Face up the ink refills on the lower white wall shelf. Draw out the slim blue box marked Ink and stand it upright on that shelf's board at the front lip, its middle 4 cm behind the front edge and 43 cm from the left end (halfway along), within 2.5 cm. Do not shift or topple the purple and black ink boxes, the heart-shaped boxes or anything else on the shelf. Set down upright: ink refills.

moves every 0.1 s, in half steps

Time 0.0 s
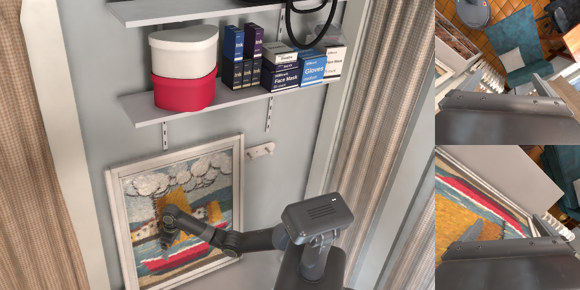C535 R463850549500600500464500407110e530821532 L448747341500600501464500407110e521706336

R503498501 L505498502
R504496503502500504500
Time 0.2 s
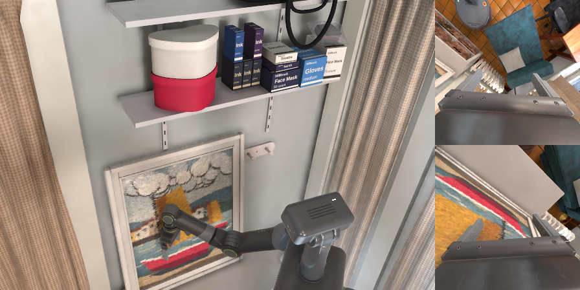C535 R463850549500600500464500407110e530821532 L448747341500600501464501407110e521706336

R504490503504502507500
R504480503507506514500
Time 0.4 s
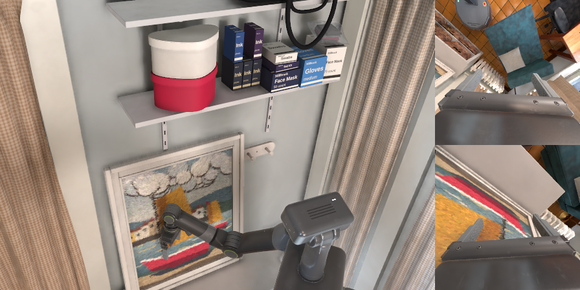C535 R463849549496600502463501407110e531822532 L448747341500600501464501407110e521706336

R506468503512508523500
R510458502515508528500
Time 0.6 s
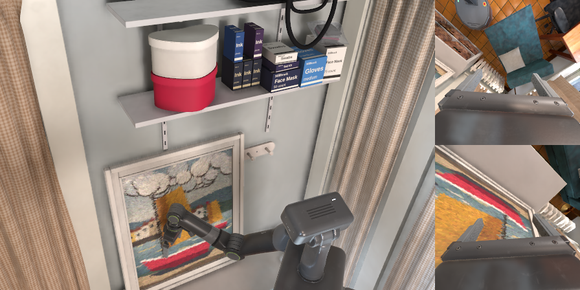C535 R463846550489599506460502408110e534824532 L448747341500600501464501407110e521706336

R510448502517508532500
R511444499518510531500
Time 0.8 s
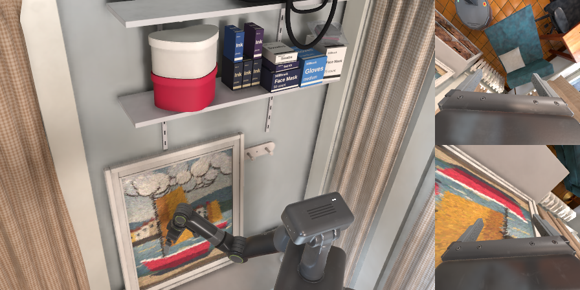C535 R465839550475596515456503410110e537828531 L448747341500600501464501407110e521706336

R515442499518510531500
R517438498518512531500
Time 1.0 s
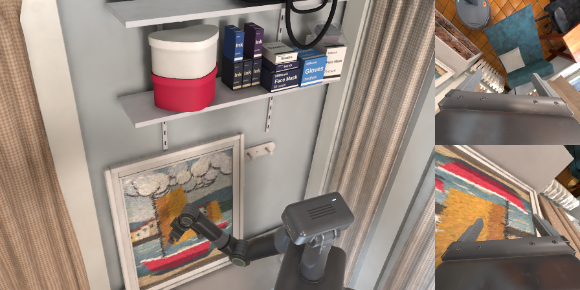C535 R466832549465591523452504412110e539831529 L448747341500600501464501407110e521706336

R519432501520512530500
R522428502522514529500
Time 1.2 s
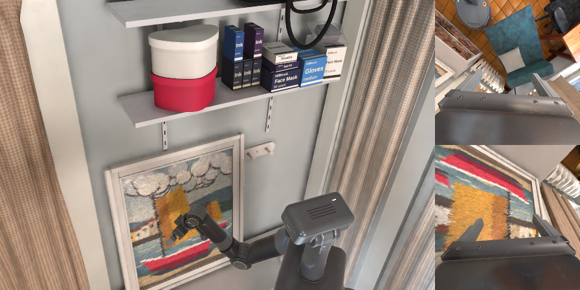C535 R468824549456584532447505415110e540833527 L448747341500600501464501407110e521705336

R526426502521514527500
R529424503518516526500
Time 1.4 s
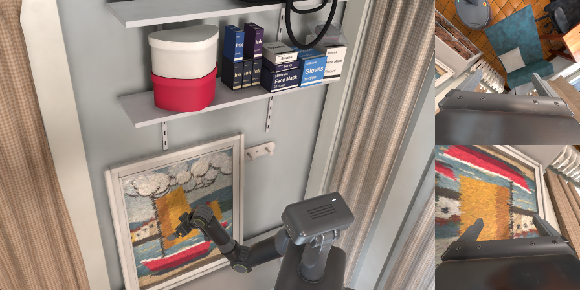C535 R471816549450576541442506419110e541834523 L448747341500600501464501407110e521705336

R531420507520518526500
R533416507522520525500
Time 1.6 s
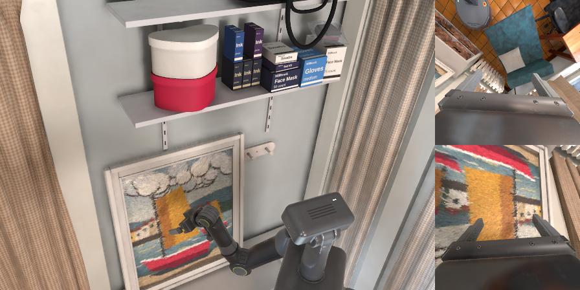C535 R474807550446567551436506423110e539834520 L448747341500600501464501407110e521705336

R536414508521520523500
R540410508520520521500
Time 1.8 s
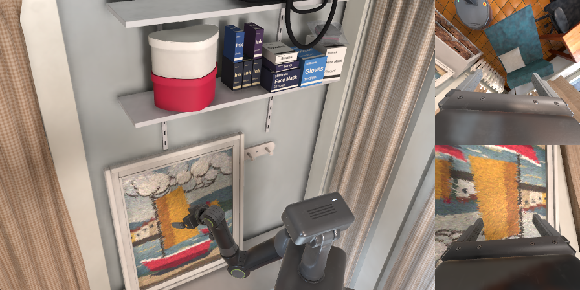C535 R478798550445558560430506429110e537833517 L448747341500600501464501407110e521705336

R542406507519522519500
R545404508518522518500
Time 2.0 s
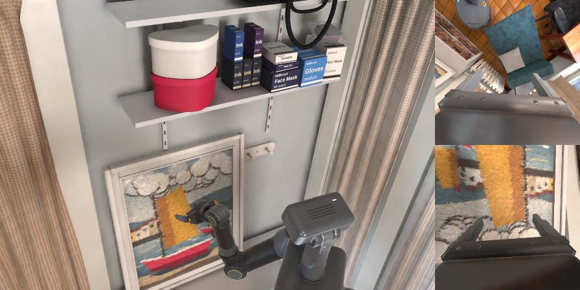C535 R482787551446550568424505435110e533831514 L448747341500600501464501407110e521705336

R548404506518522518500
R549402504518522518500
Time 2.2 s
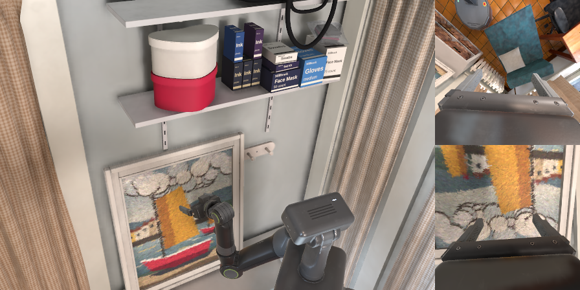C535 R487777551449541575418504442110e528827511 L448747341500600501464501407110e521705336

R551398503518520518500
R554396499516518517500
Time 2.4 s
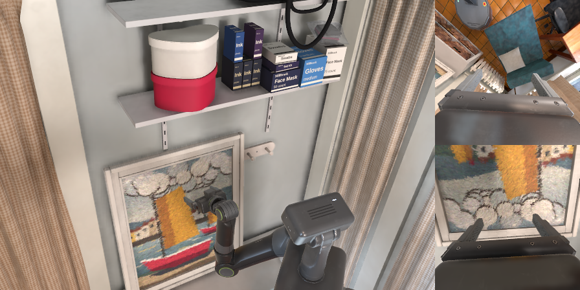C535 R493765551452533581414502448110e523821509 L448747341500600501464501407110e521705336

R554396499516516517460
R554396499517514516460
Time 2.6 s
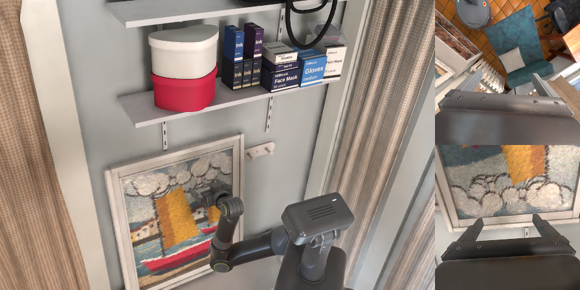C535 R498754551455525586412500453110e518814509 L448747341500600501464501407110e521705336

R555396496518512518460
R555396494516512518500
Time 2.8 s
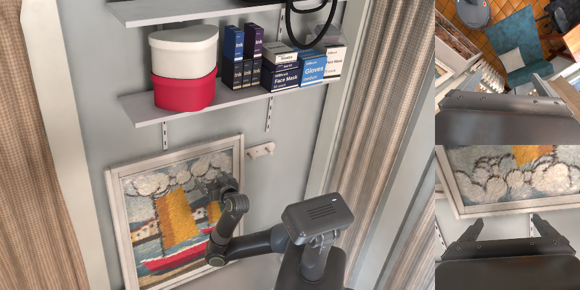C535 R504743550457516589410497457105e513806509 L448747341500600501464501407110e521705336

R555396494516510518500
R555396494517508520460
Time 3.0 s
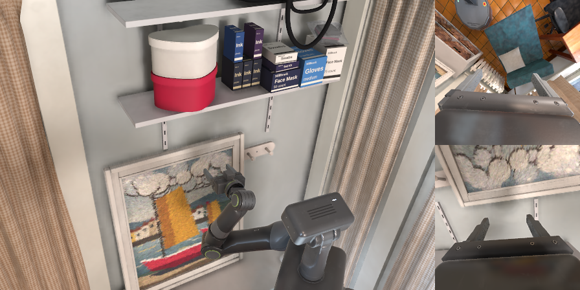C535 R509731549460508591409493460076e509796510 L448747341500600501464501407110e521705336

R555396494517508520471
R555396496517506520500
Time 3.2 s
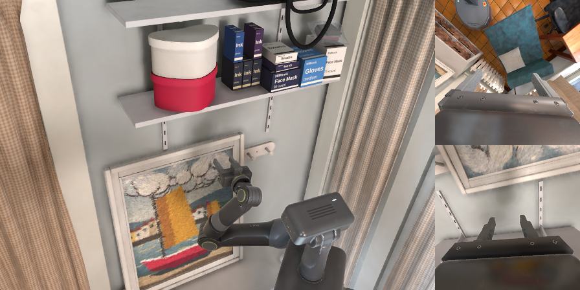C535 R515720548462499592408489462054e506786513 L448747341500600501464501407110e521705336

R555394496517506520500
R555396496517506520500
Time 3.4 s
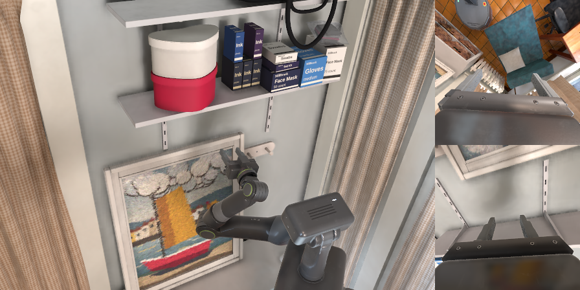C535 R521708547464490593408484463054e505775516 L448747341500600501464501407110e521705336

R553394497518504522500
R551394498520502521500
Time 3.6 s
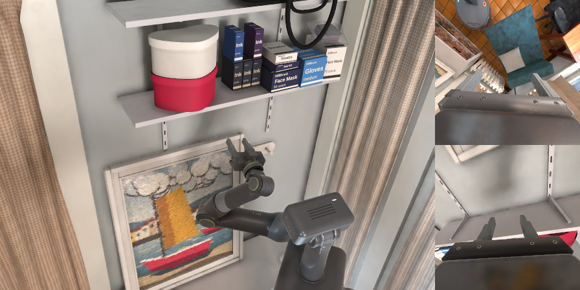C535 R526697547467481592410479463054e505764520 L448747341500600501464501407110e521705336

R548392502519500519500
R544392506518500518500
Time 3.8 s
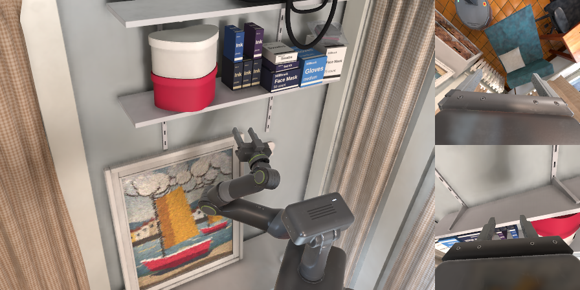C535 R531685547468472591411476461054e507754526 L448747341500600501464501407110e521705336

R541392510519500515500
R534390514518498509500
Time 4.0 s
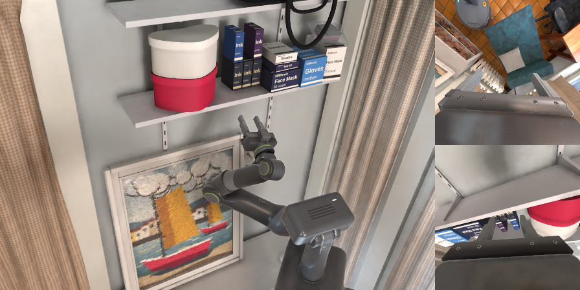C535 R534673548470464588412474460054e511744532 L448747341500600501464501407110e521705336

R528390519515496503500
R521390527513498500500
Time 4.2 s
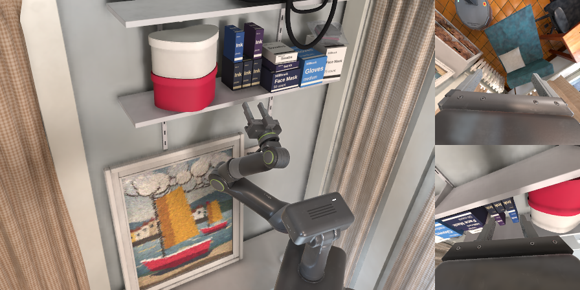C535 R537661550469460586413476457054e516735538 L448747341500600501464501407110e521705336

R514394536511498494500
R506398542508498489500
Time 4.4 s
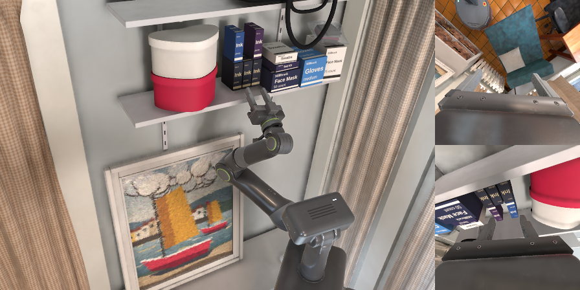C535 R538649554468458585412480456054e523727542 L448747341500600501464501407110e521705336

R498402548505498484500
R490408550505498479500
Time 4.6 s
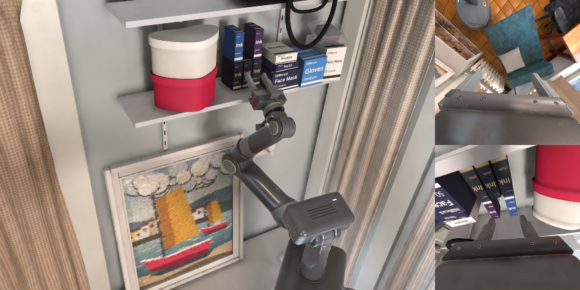C535 R537638559464459584411486456054e528721545 L448747341500600501464501407110e521705336

R484418551506498477500
R484438542505498479500
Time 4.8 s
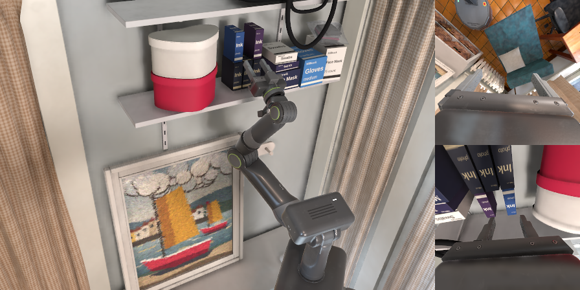C535 R535630565461461583411494455054e533715546 L448747341500600501464501407110e521705336

R486460530503498485500
R492480515503500492500
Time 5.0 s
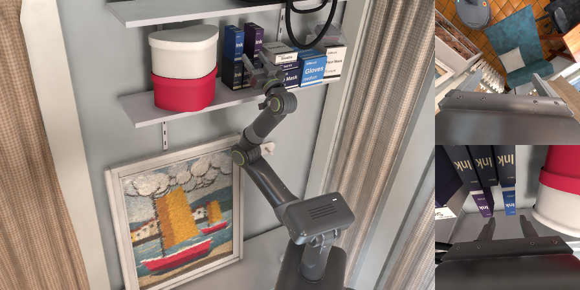C535 R534626567458463583411499455054e536712545 L448747341500600501464501407110e521705336

R498492505
hold
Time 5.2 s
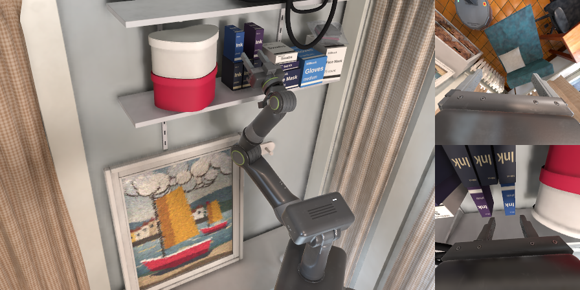C535 R533626567458462583411500455054e536712545 L448747341500600501464501407110e521705336

hold
hold
hold
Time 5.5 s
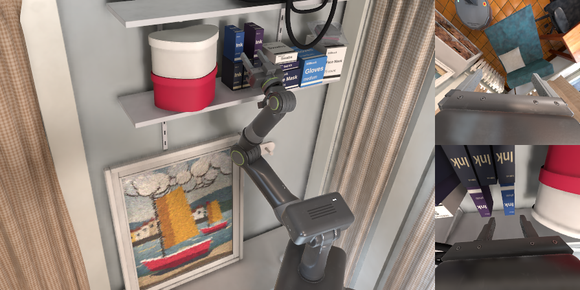C535 R533626567458462583411500455054e536712545 L448747341500600501464501407110e521705336

R506500503
R509500504
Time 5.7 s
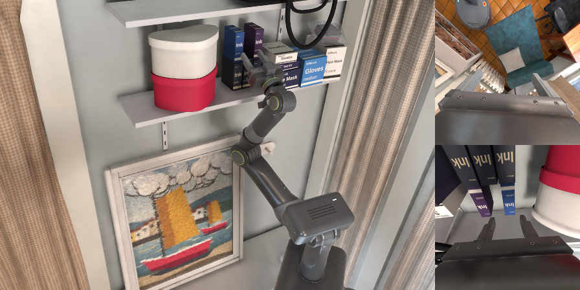C535 R533626567458462583411500455054e536712545 L448747341500600501464501407110e521705336

R510500506
R509500504
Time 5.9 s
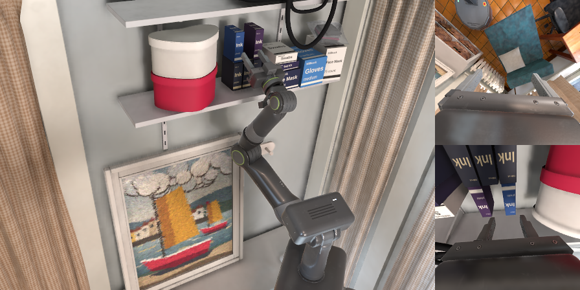C535 R534626568458462583411500455054e536712546 L448747341500600501464501407110e521705336

hold
hold
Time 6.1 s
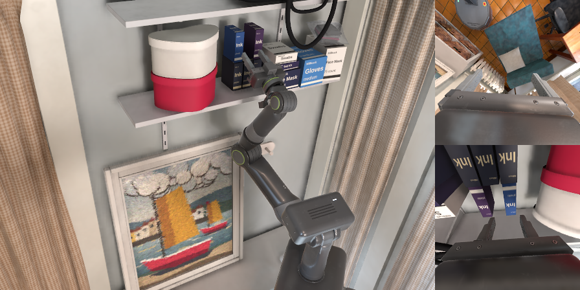C535 R534626568458462583411500455054e536712546 L448747341500600501464501407110e521705336

R496496509
R485492519499498498497
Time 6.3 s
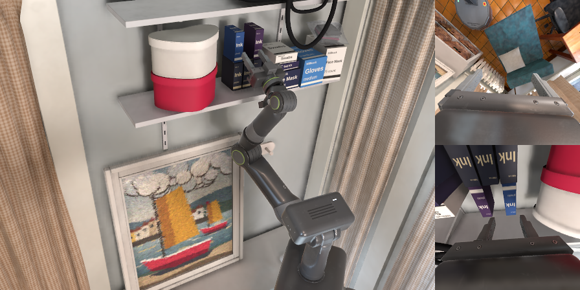C535 R534626568458462583411500455054e536712546 L448747341500600501464501407110e521705336

R476488535
R471480549
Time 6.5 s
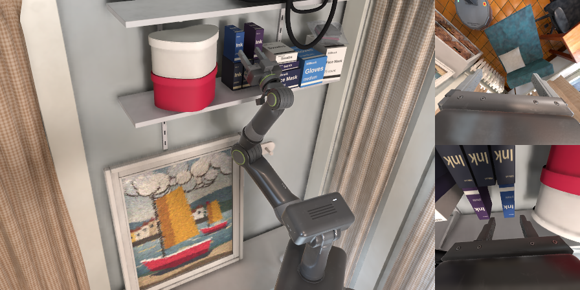C535 R530624572457463582411500454054e537712546 L448747341500600501464501407110e521705336

R470476559
R472472562
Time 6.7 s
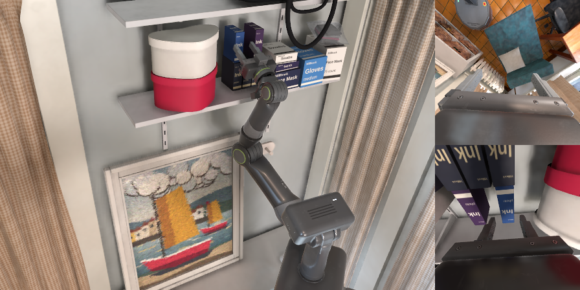C535 R526622578457463583411500454051e538711547 L448747341500600501464501407110e521705336

R475472560500500500497
R479476554
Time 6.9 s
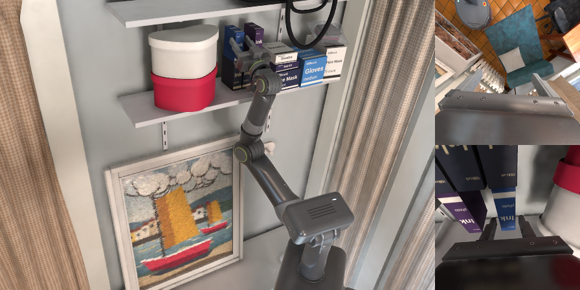C535 R523619585457463583411500454048e539710548 L448747341500600500464500407110e521705336

R486482539501500502497
R491488525
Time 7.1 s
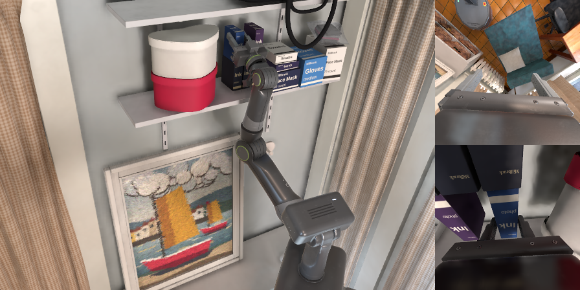C535 R521616589457463583411500454045e541709548 L448747341500600501464501407110e521706336

R498494513500500500497
R503498505
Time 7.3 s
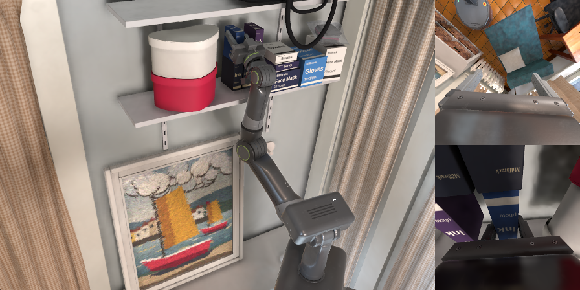C535 R520616591457463583411500454042e541708547 L448747341500600501464501407110e521706336

hold
R505500502500500500497
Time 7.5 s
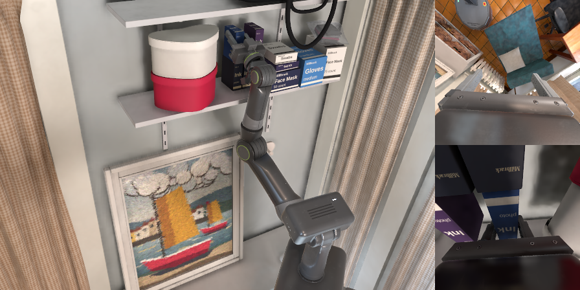C535 R519616591457463583411500454042e541708547 L448747341500600501464501407110e521706336

hold
R505500502500500500497
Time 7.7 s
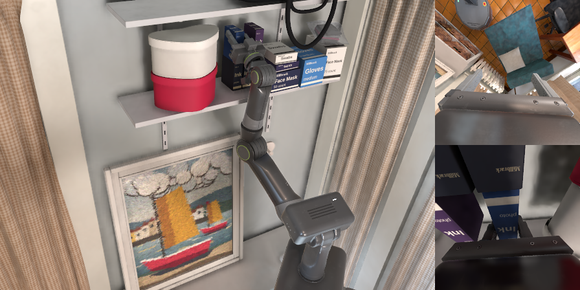C535 R520616591457463583411500454039e541708547 L448747341500600501464501407110e521706336

hold
R505500502500500500497
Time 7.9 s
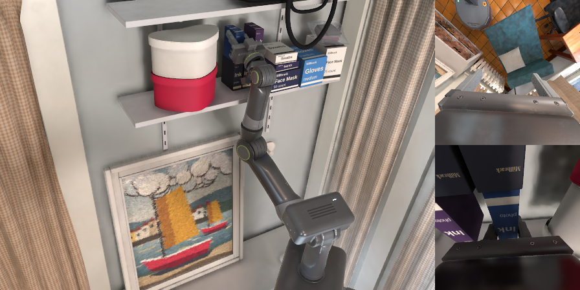C535 R520616591457463583411500454036e541708547 L448747341500600501464501407110e521706336

hold
R505500502500500500497
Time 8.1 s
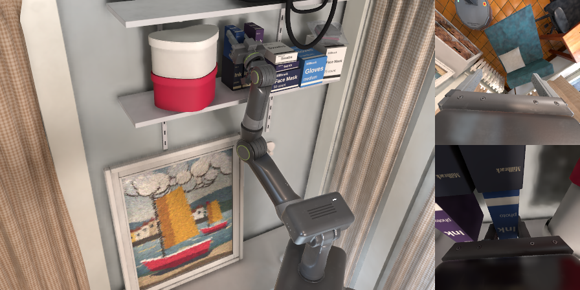C535 R520616591457463583411500454033e541708547 L448747341500600501464501407110e521706336

hold
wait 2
R506496499
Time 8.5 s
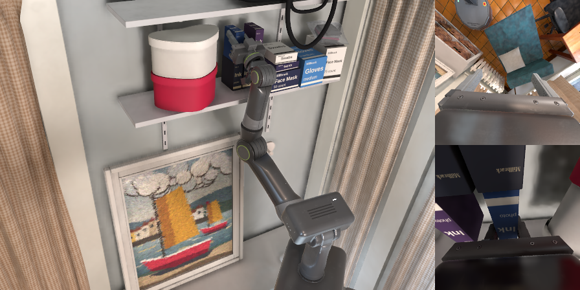C535 R520616591457463583411500454033e541708547 L448747341500600501464501407110e521706336

R511492494
R518490479
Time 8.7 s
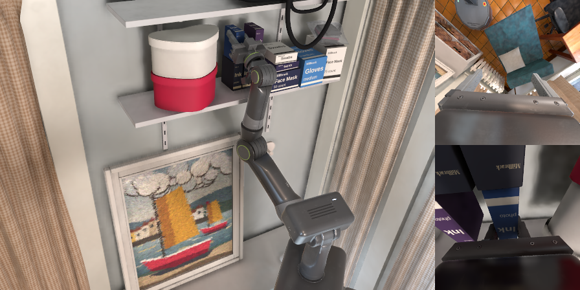C535 R520615590457463583411500454033e541708547 L448747341500600500464500407110e521706336

R523492463
R529494448
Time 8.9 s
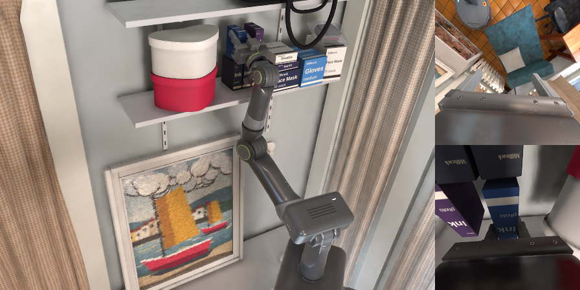C535 R522614587457463583411501454033e541707545 L448747341500600500464500407110e521706336

R535496441
R538498439
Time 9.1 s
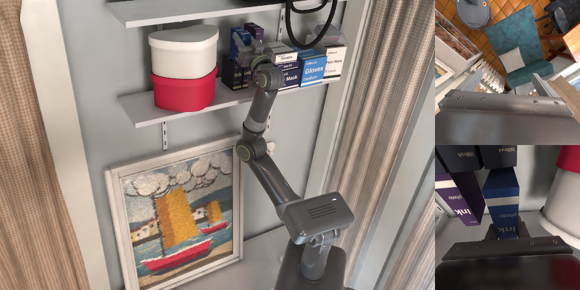C535 R525614580457463583411500454033e540706543 L448747341500600501464501407110e521706336

R538500439
R534502448
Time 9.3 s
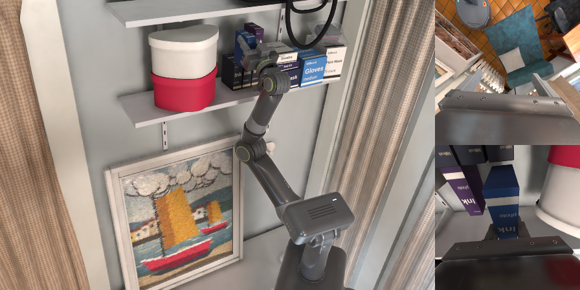C535 R529614573457463583411501454033e539704541 L448747341500600501464501407110e521706336

R529508460
R526526480
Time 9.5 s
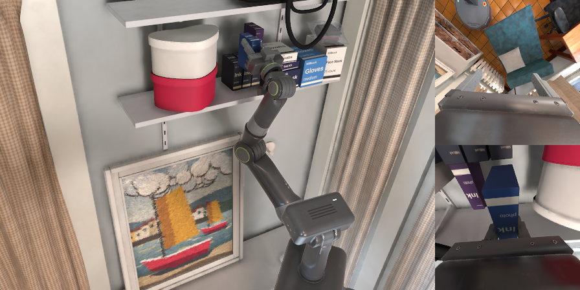C535 R531615569457463583411501454033e538704539 L448747341500600501464501407110e521705336

R522542495
R519556510
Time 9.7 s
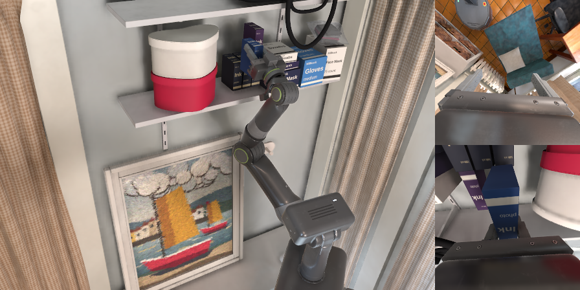C535 R534620566457463583411501454033e537706541 L448747341500600501464501407110e521705336

R517562516
R516562517
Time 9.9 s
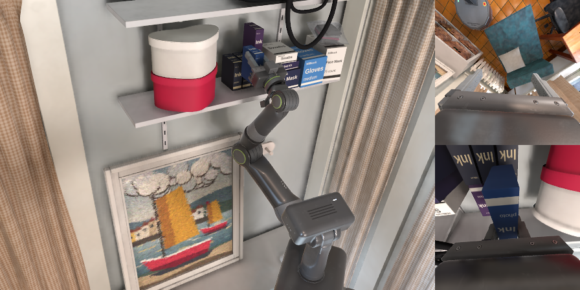C535 R535627568457463583411501454033e537712546 L448747341500600501464501407110e521705336

R515556515
R511542512
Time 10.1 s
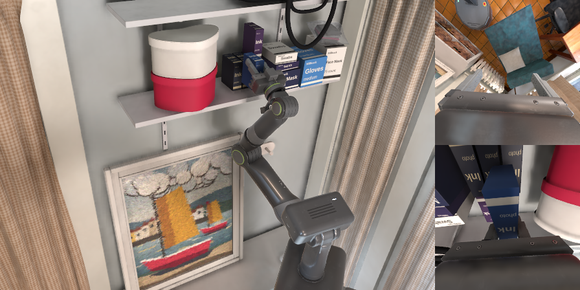C535 R536632569457463583411501454033e537716551 L448747341500600500464500407110e521705336

R508528507
R506514503
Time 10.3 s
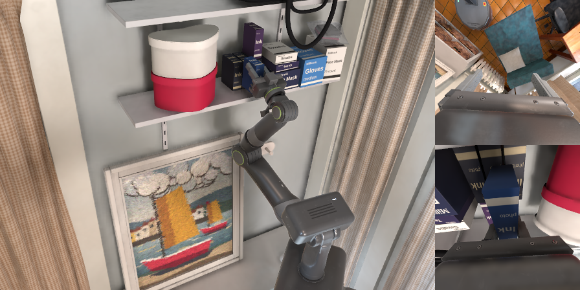C535 R537637570457463583411500454033e538719554 L448747341500600501464501407110e521706336

R505502502
hold
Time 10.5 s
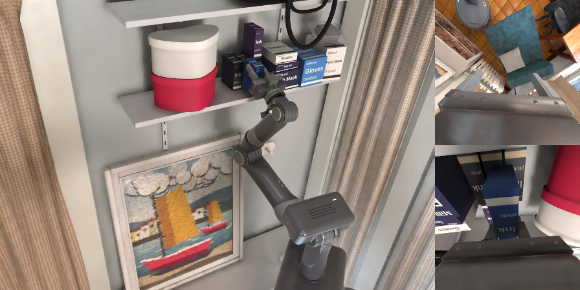C535 R537637570457463583411500454033e538719555 L448747341500600501464501407110e521706336

hold
hold
R500504509
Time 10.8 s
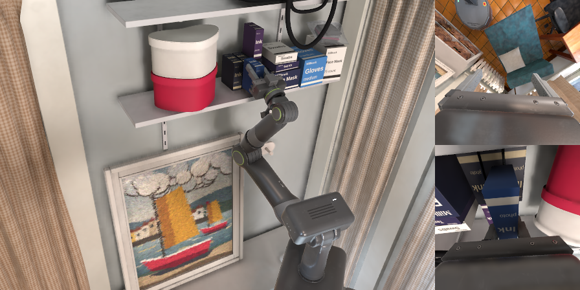C535 R537637570457463583411501454033e538719555 L448747341500600501464501407110e521706336

R496508518
R494514523
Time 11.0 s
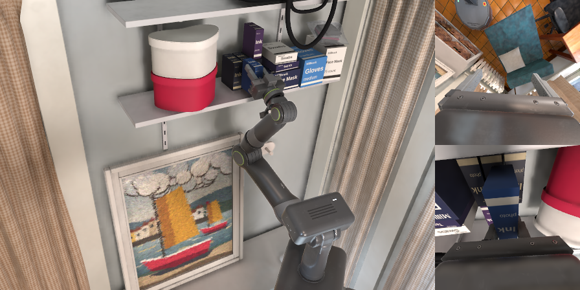C535 R536638572457463583411501454033e539721556 L448747341500600501464501407110e521706336

R494518523
R497518515
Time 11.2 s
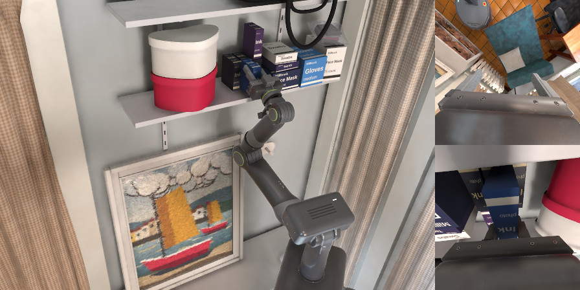C535 R534640574457463583411501454033e539724559 L448747341500600501464501407110e521705336

R504516507
R505510502
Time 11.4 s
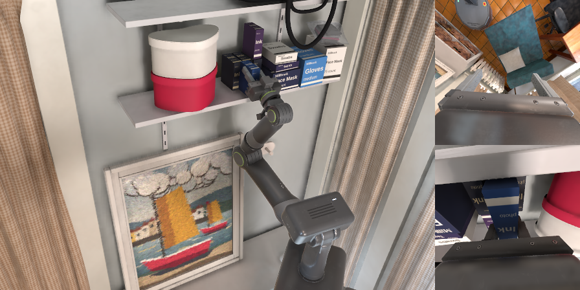C535 R534642575457463583411500454033e540725560 L448747341500600500464500407110e521705336

hold
R504500500
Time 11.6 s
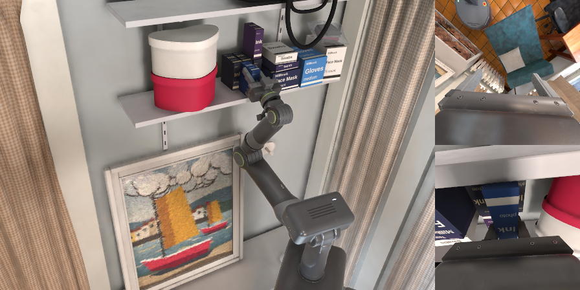C535 R534643575457463583411500454033e540726560 L448747341500600501464500407110e521706336

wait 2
R503500501500500500522
hold
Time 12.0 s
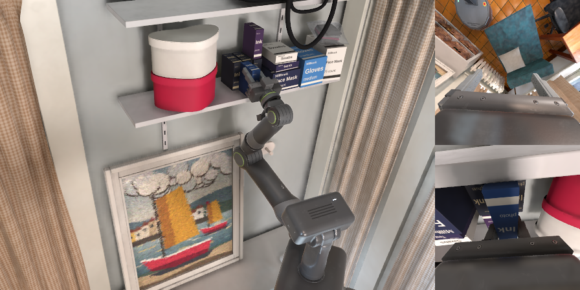C535 R534643575457463583411500454033e540726560 L448747341500600501464501407110e521706336

hold
hold
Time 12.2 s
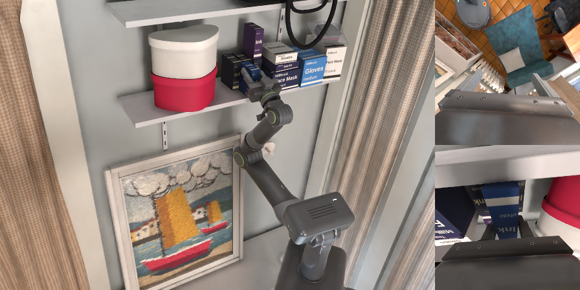C535 R534643575457463583411500454043e540726560 L448747341500600501464501407110e521705336

R505500502
hold
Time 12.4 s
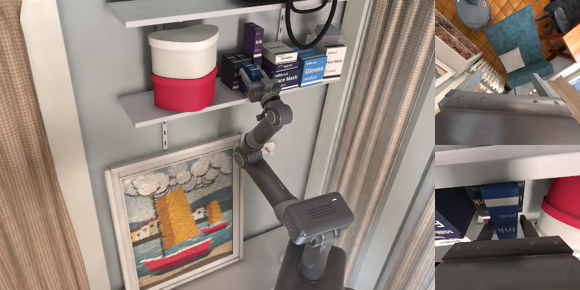C535 R534643575457463583411501454055e540726560 L448747341500600501464501407110e521705336

R508500498
R513498486
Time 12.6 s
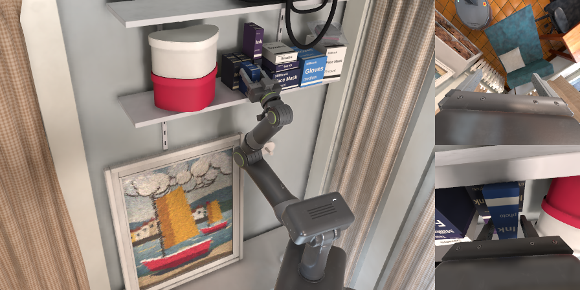C535 R534643575457463583411501454055e540726560 L448747341500600501464500407110e521705336

R519496472
R530494450
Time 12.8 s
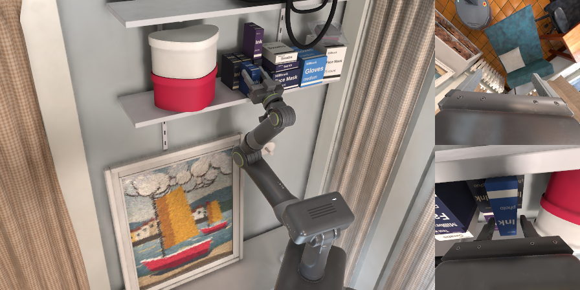C535 R536643571457463583411501454055e539724558 L448747341500600500464500407110e521706336

R540494434
R542492426
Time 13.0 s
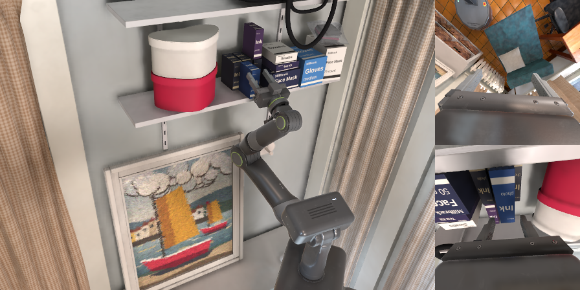C535 R541642563457463582411501454055e537720554 L448747341500600500464500407110e521706336

R542492429
R533494447
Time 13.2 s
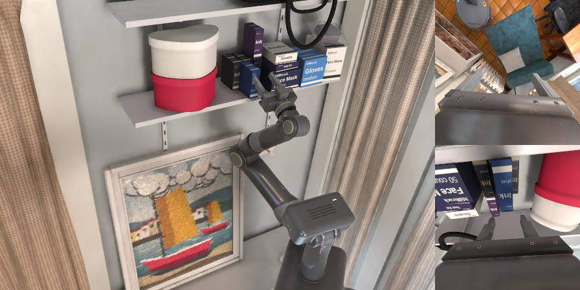C535 R544641555457463582411501454055e534715547 L448747341500600501464501407110e521706336

R524498467
R514500488
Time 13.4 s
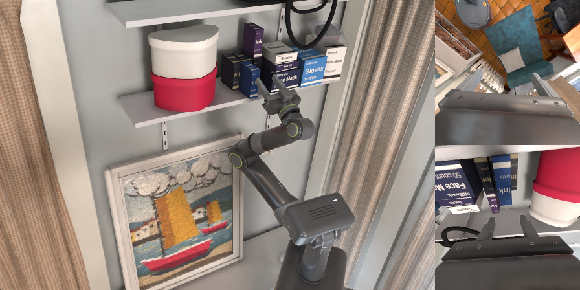C535 R546641552457463582411501454055e533712543 L448748340500600501464501407110e521705336

hold
hold
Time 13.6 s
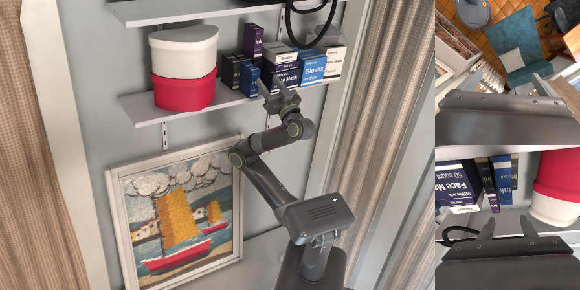C535 R546641552457463583411501454055e533712542 L448747341500600500464500407110e521705336

hold
hold
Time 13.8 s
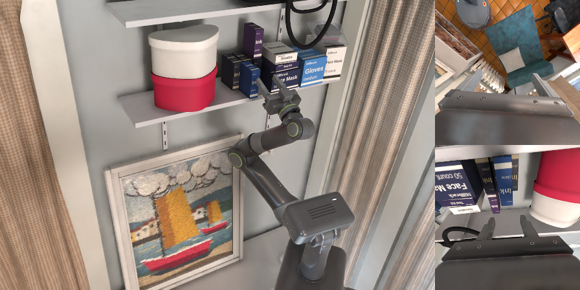C535 R546641552457463583411501454055e533712542 L448747341500600500464500407110e521705336

hold
R505498497
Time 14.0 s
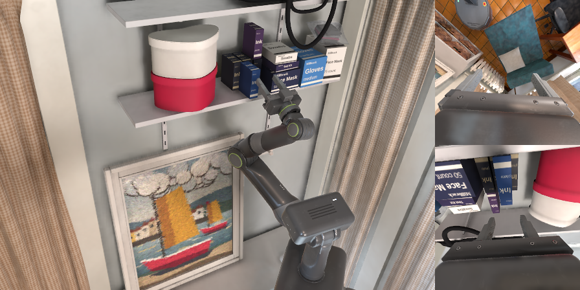C535 R546641552457463583411501454055e533712542 L448747341500600501464501407110e521705336

R504498498
hold
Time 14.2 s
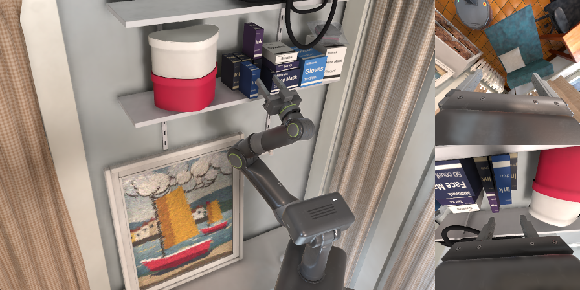C535 R546641551457463583411501454055e533711541 L448747341500600501464501407110e521705336

hold
hold
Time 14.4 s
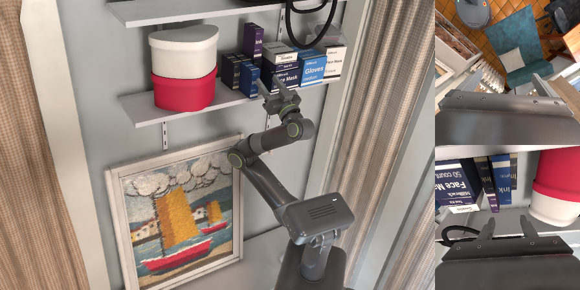C535 R546641551457463583411501454055e533711541 L448747341500600501464501407110e521705336

hold
hold
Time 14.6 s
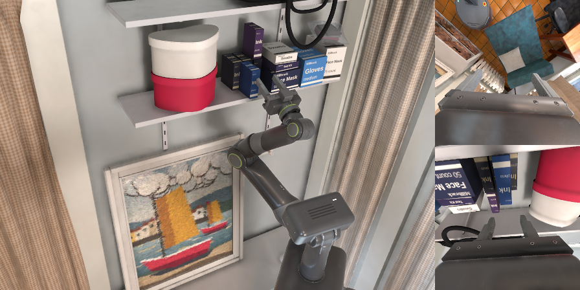C535 R546641551457463583411501454055e533711541 L448747341500600501464500407110e521705336

hold
hold
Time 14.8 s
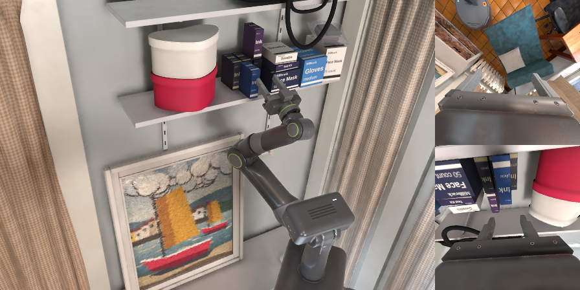C535 R546641551457463583411501454055e533711541 L448747341500600501464501407110e521705336

hold
hold
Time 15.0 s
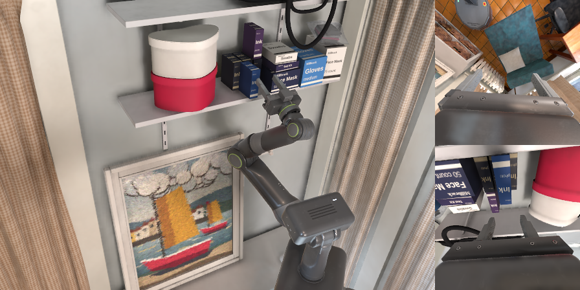C535 R546641551457463583411501454055e533711541 L448747341500600501464501407110e521705336

hold
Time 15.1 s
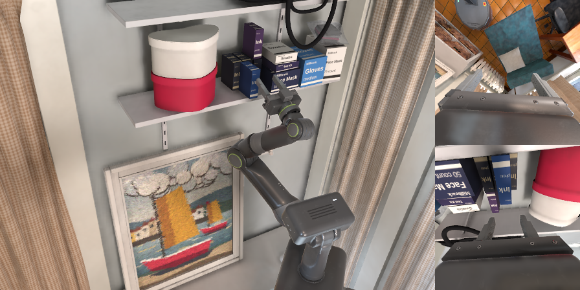C535 R546641551457463583411501454055e533711541 L448747341500600501464501407110e521705336

hold
R505500502
done
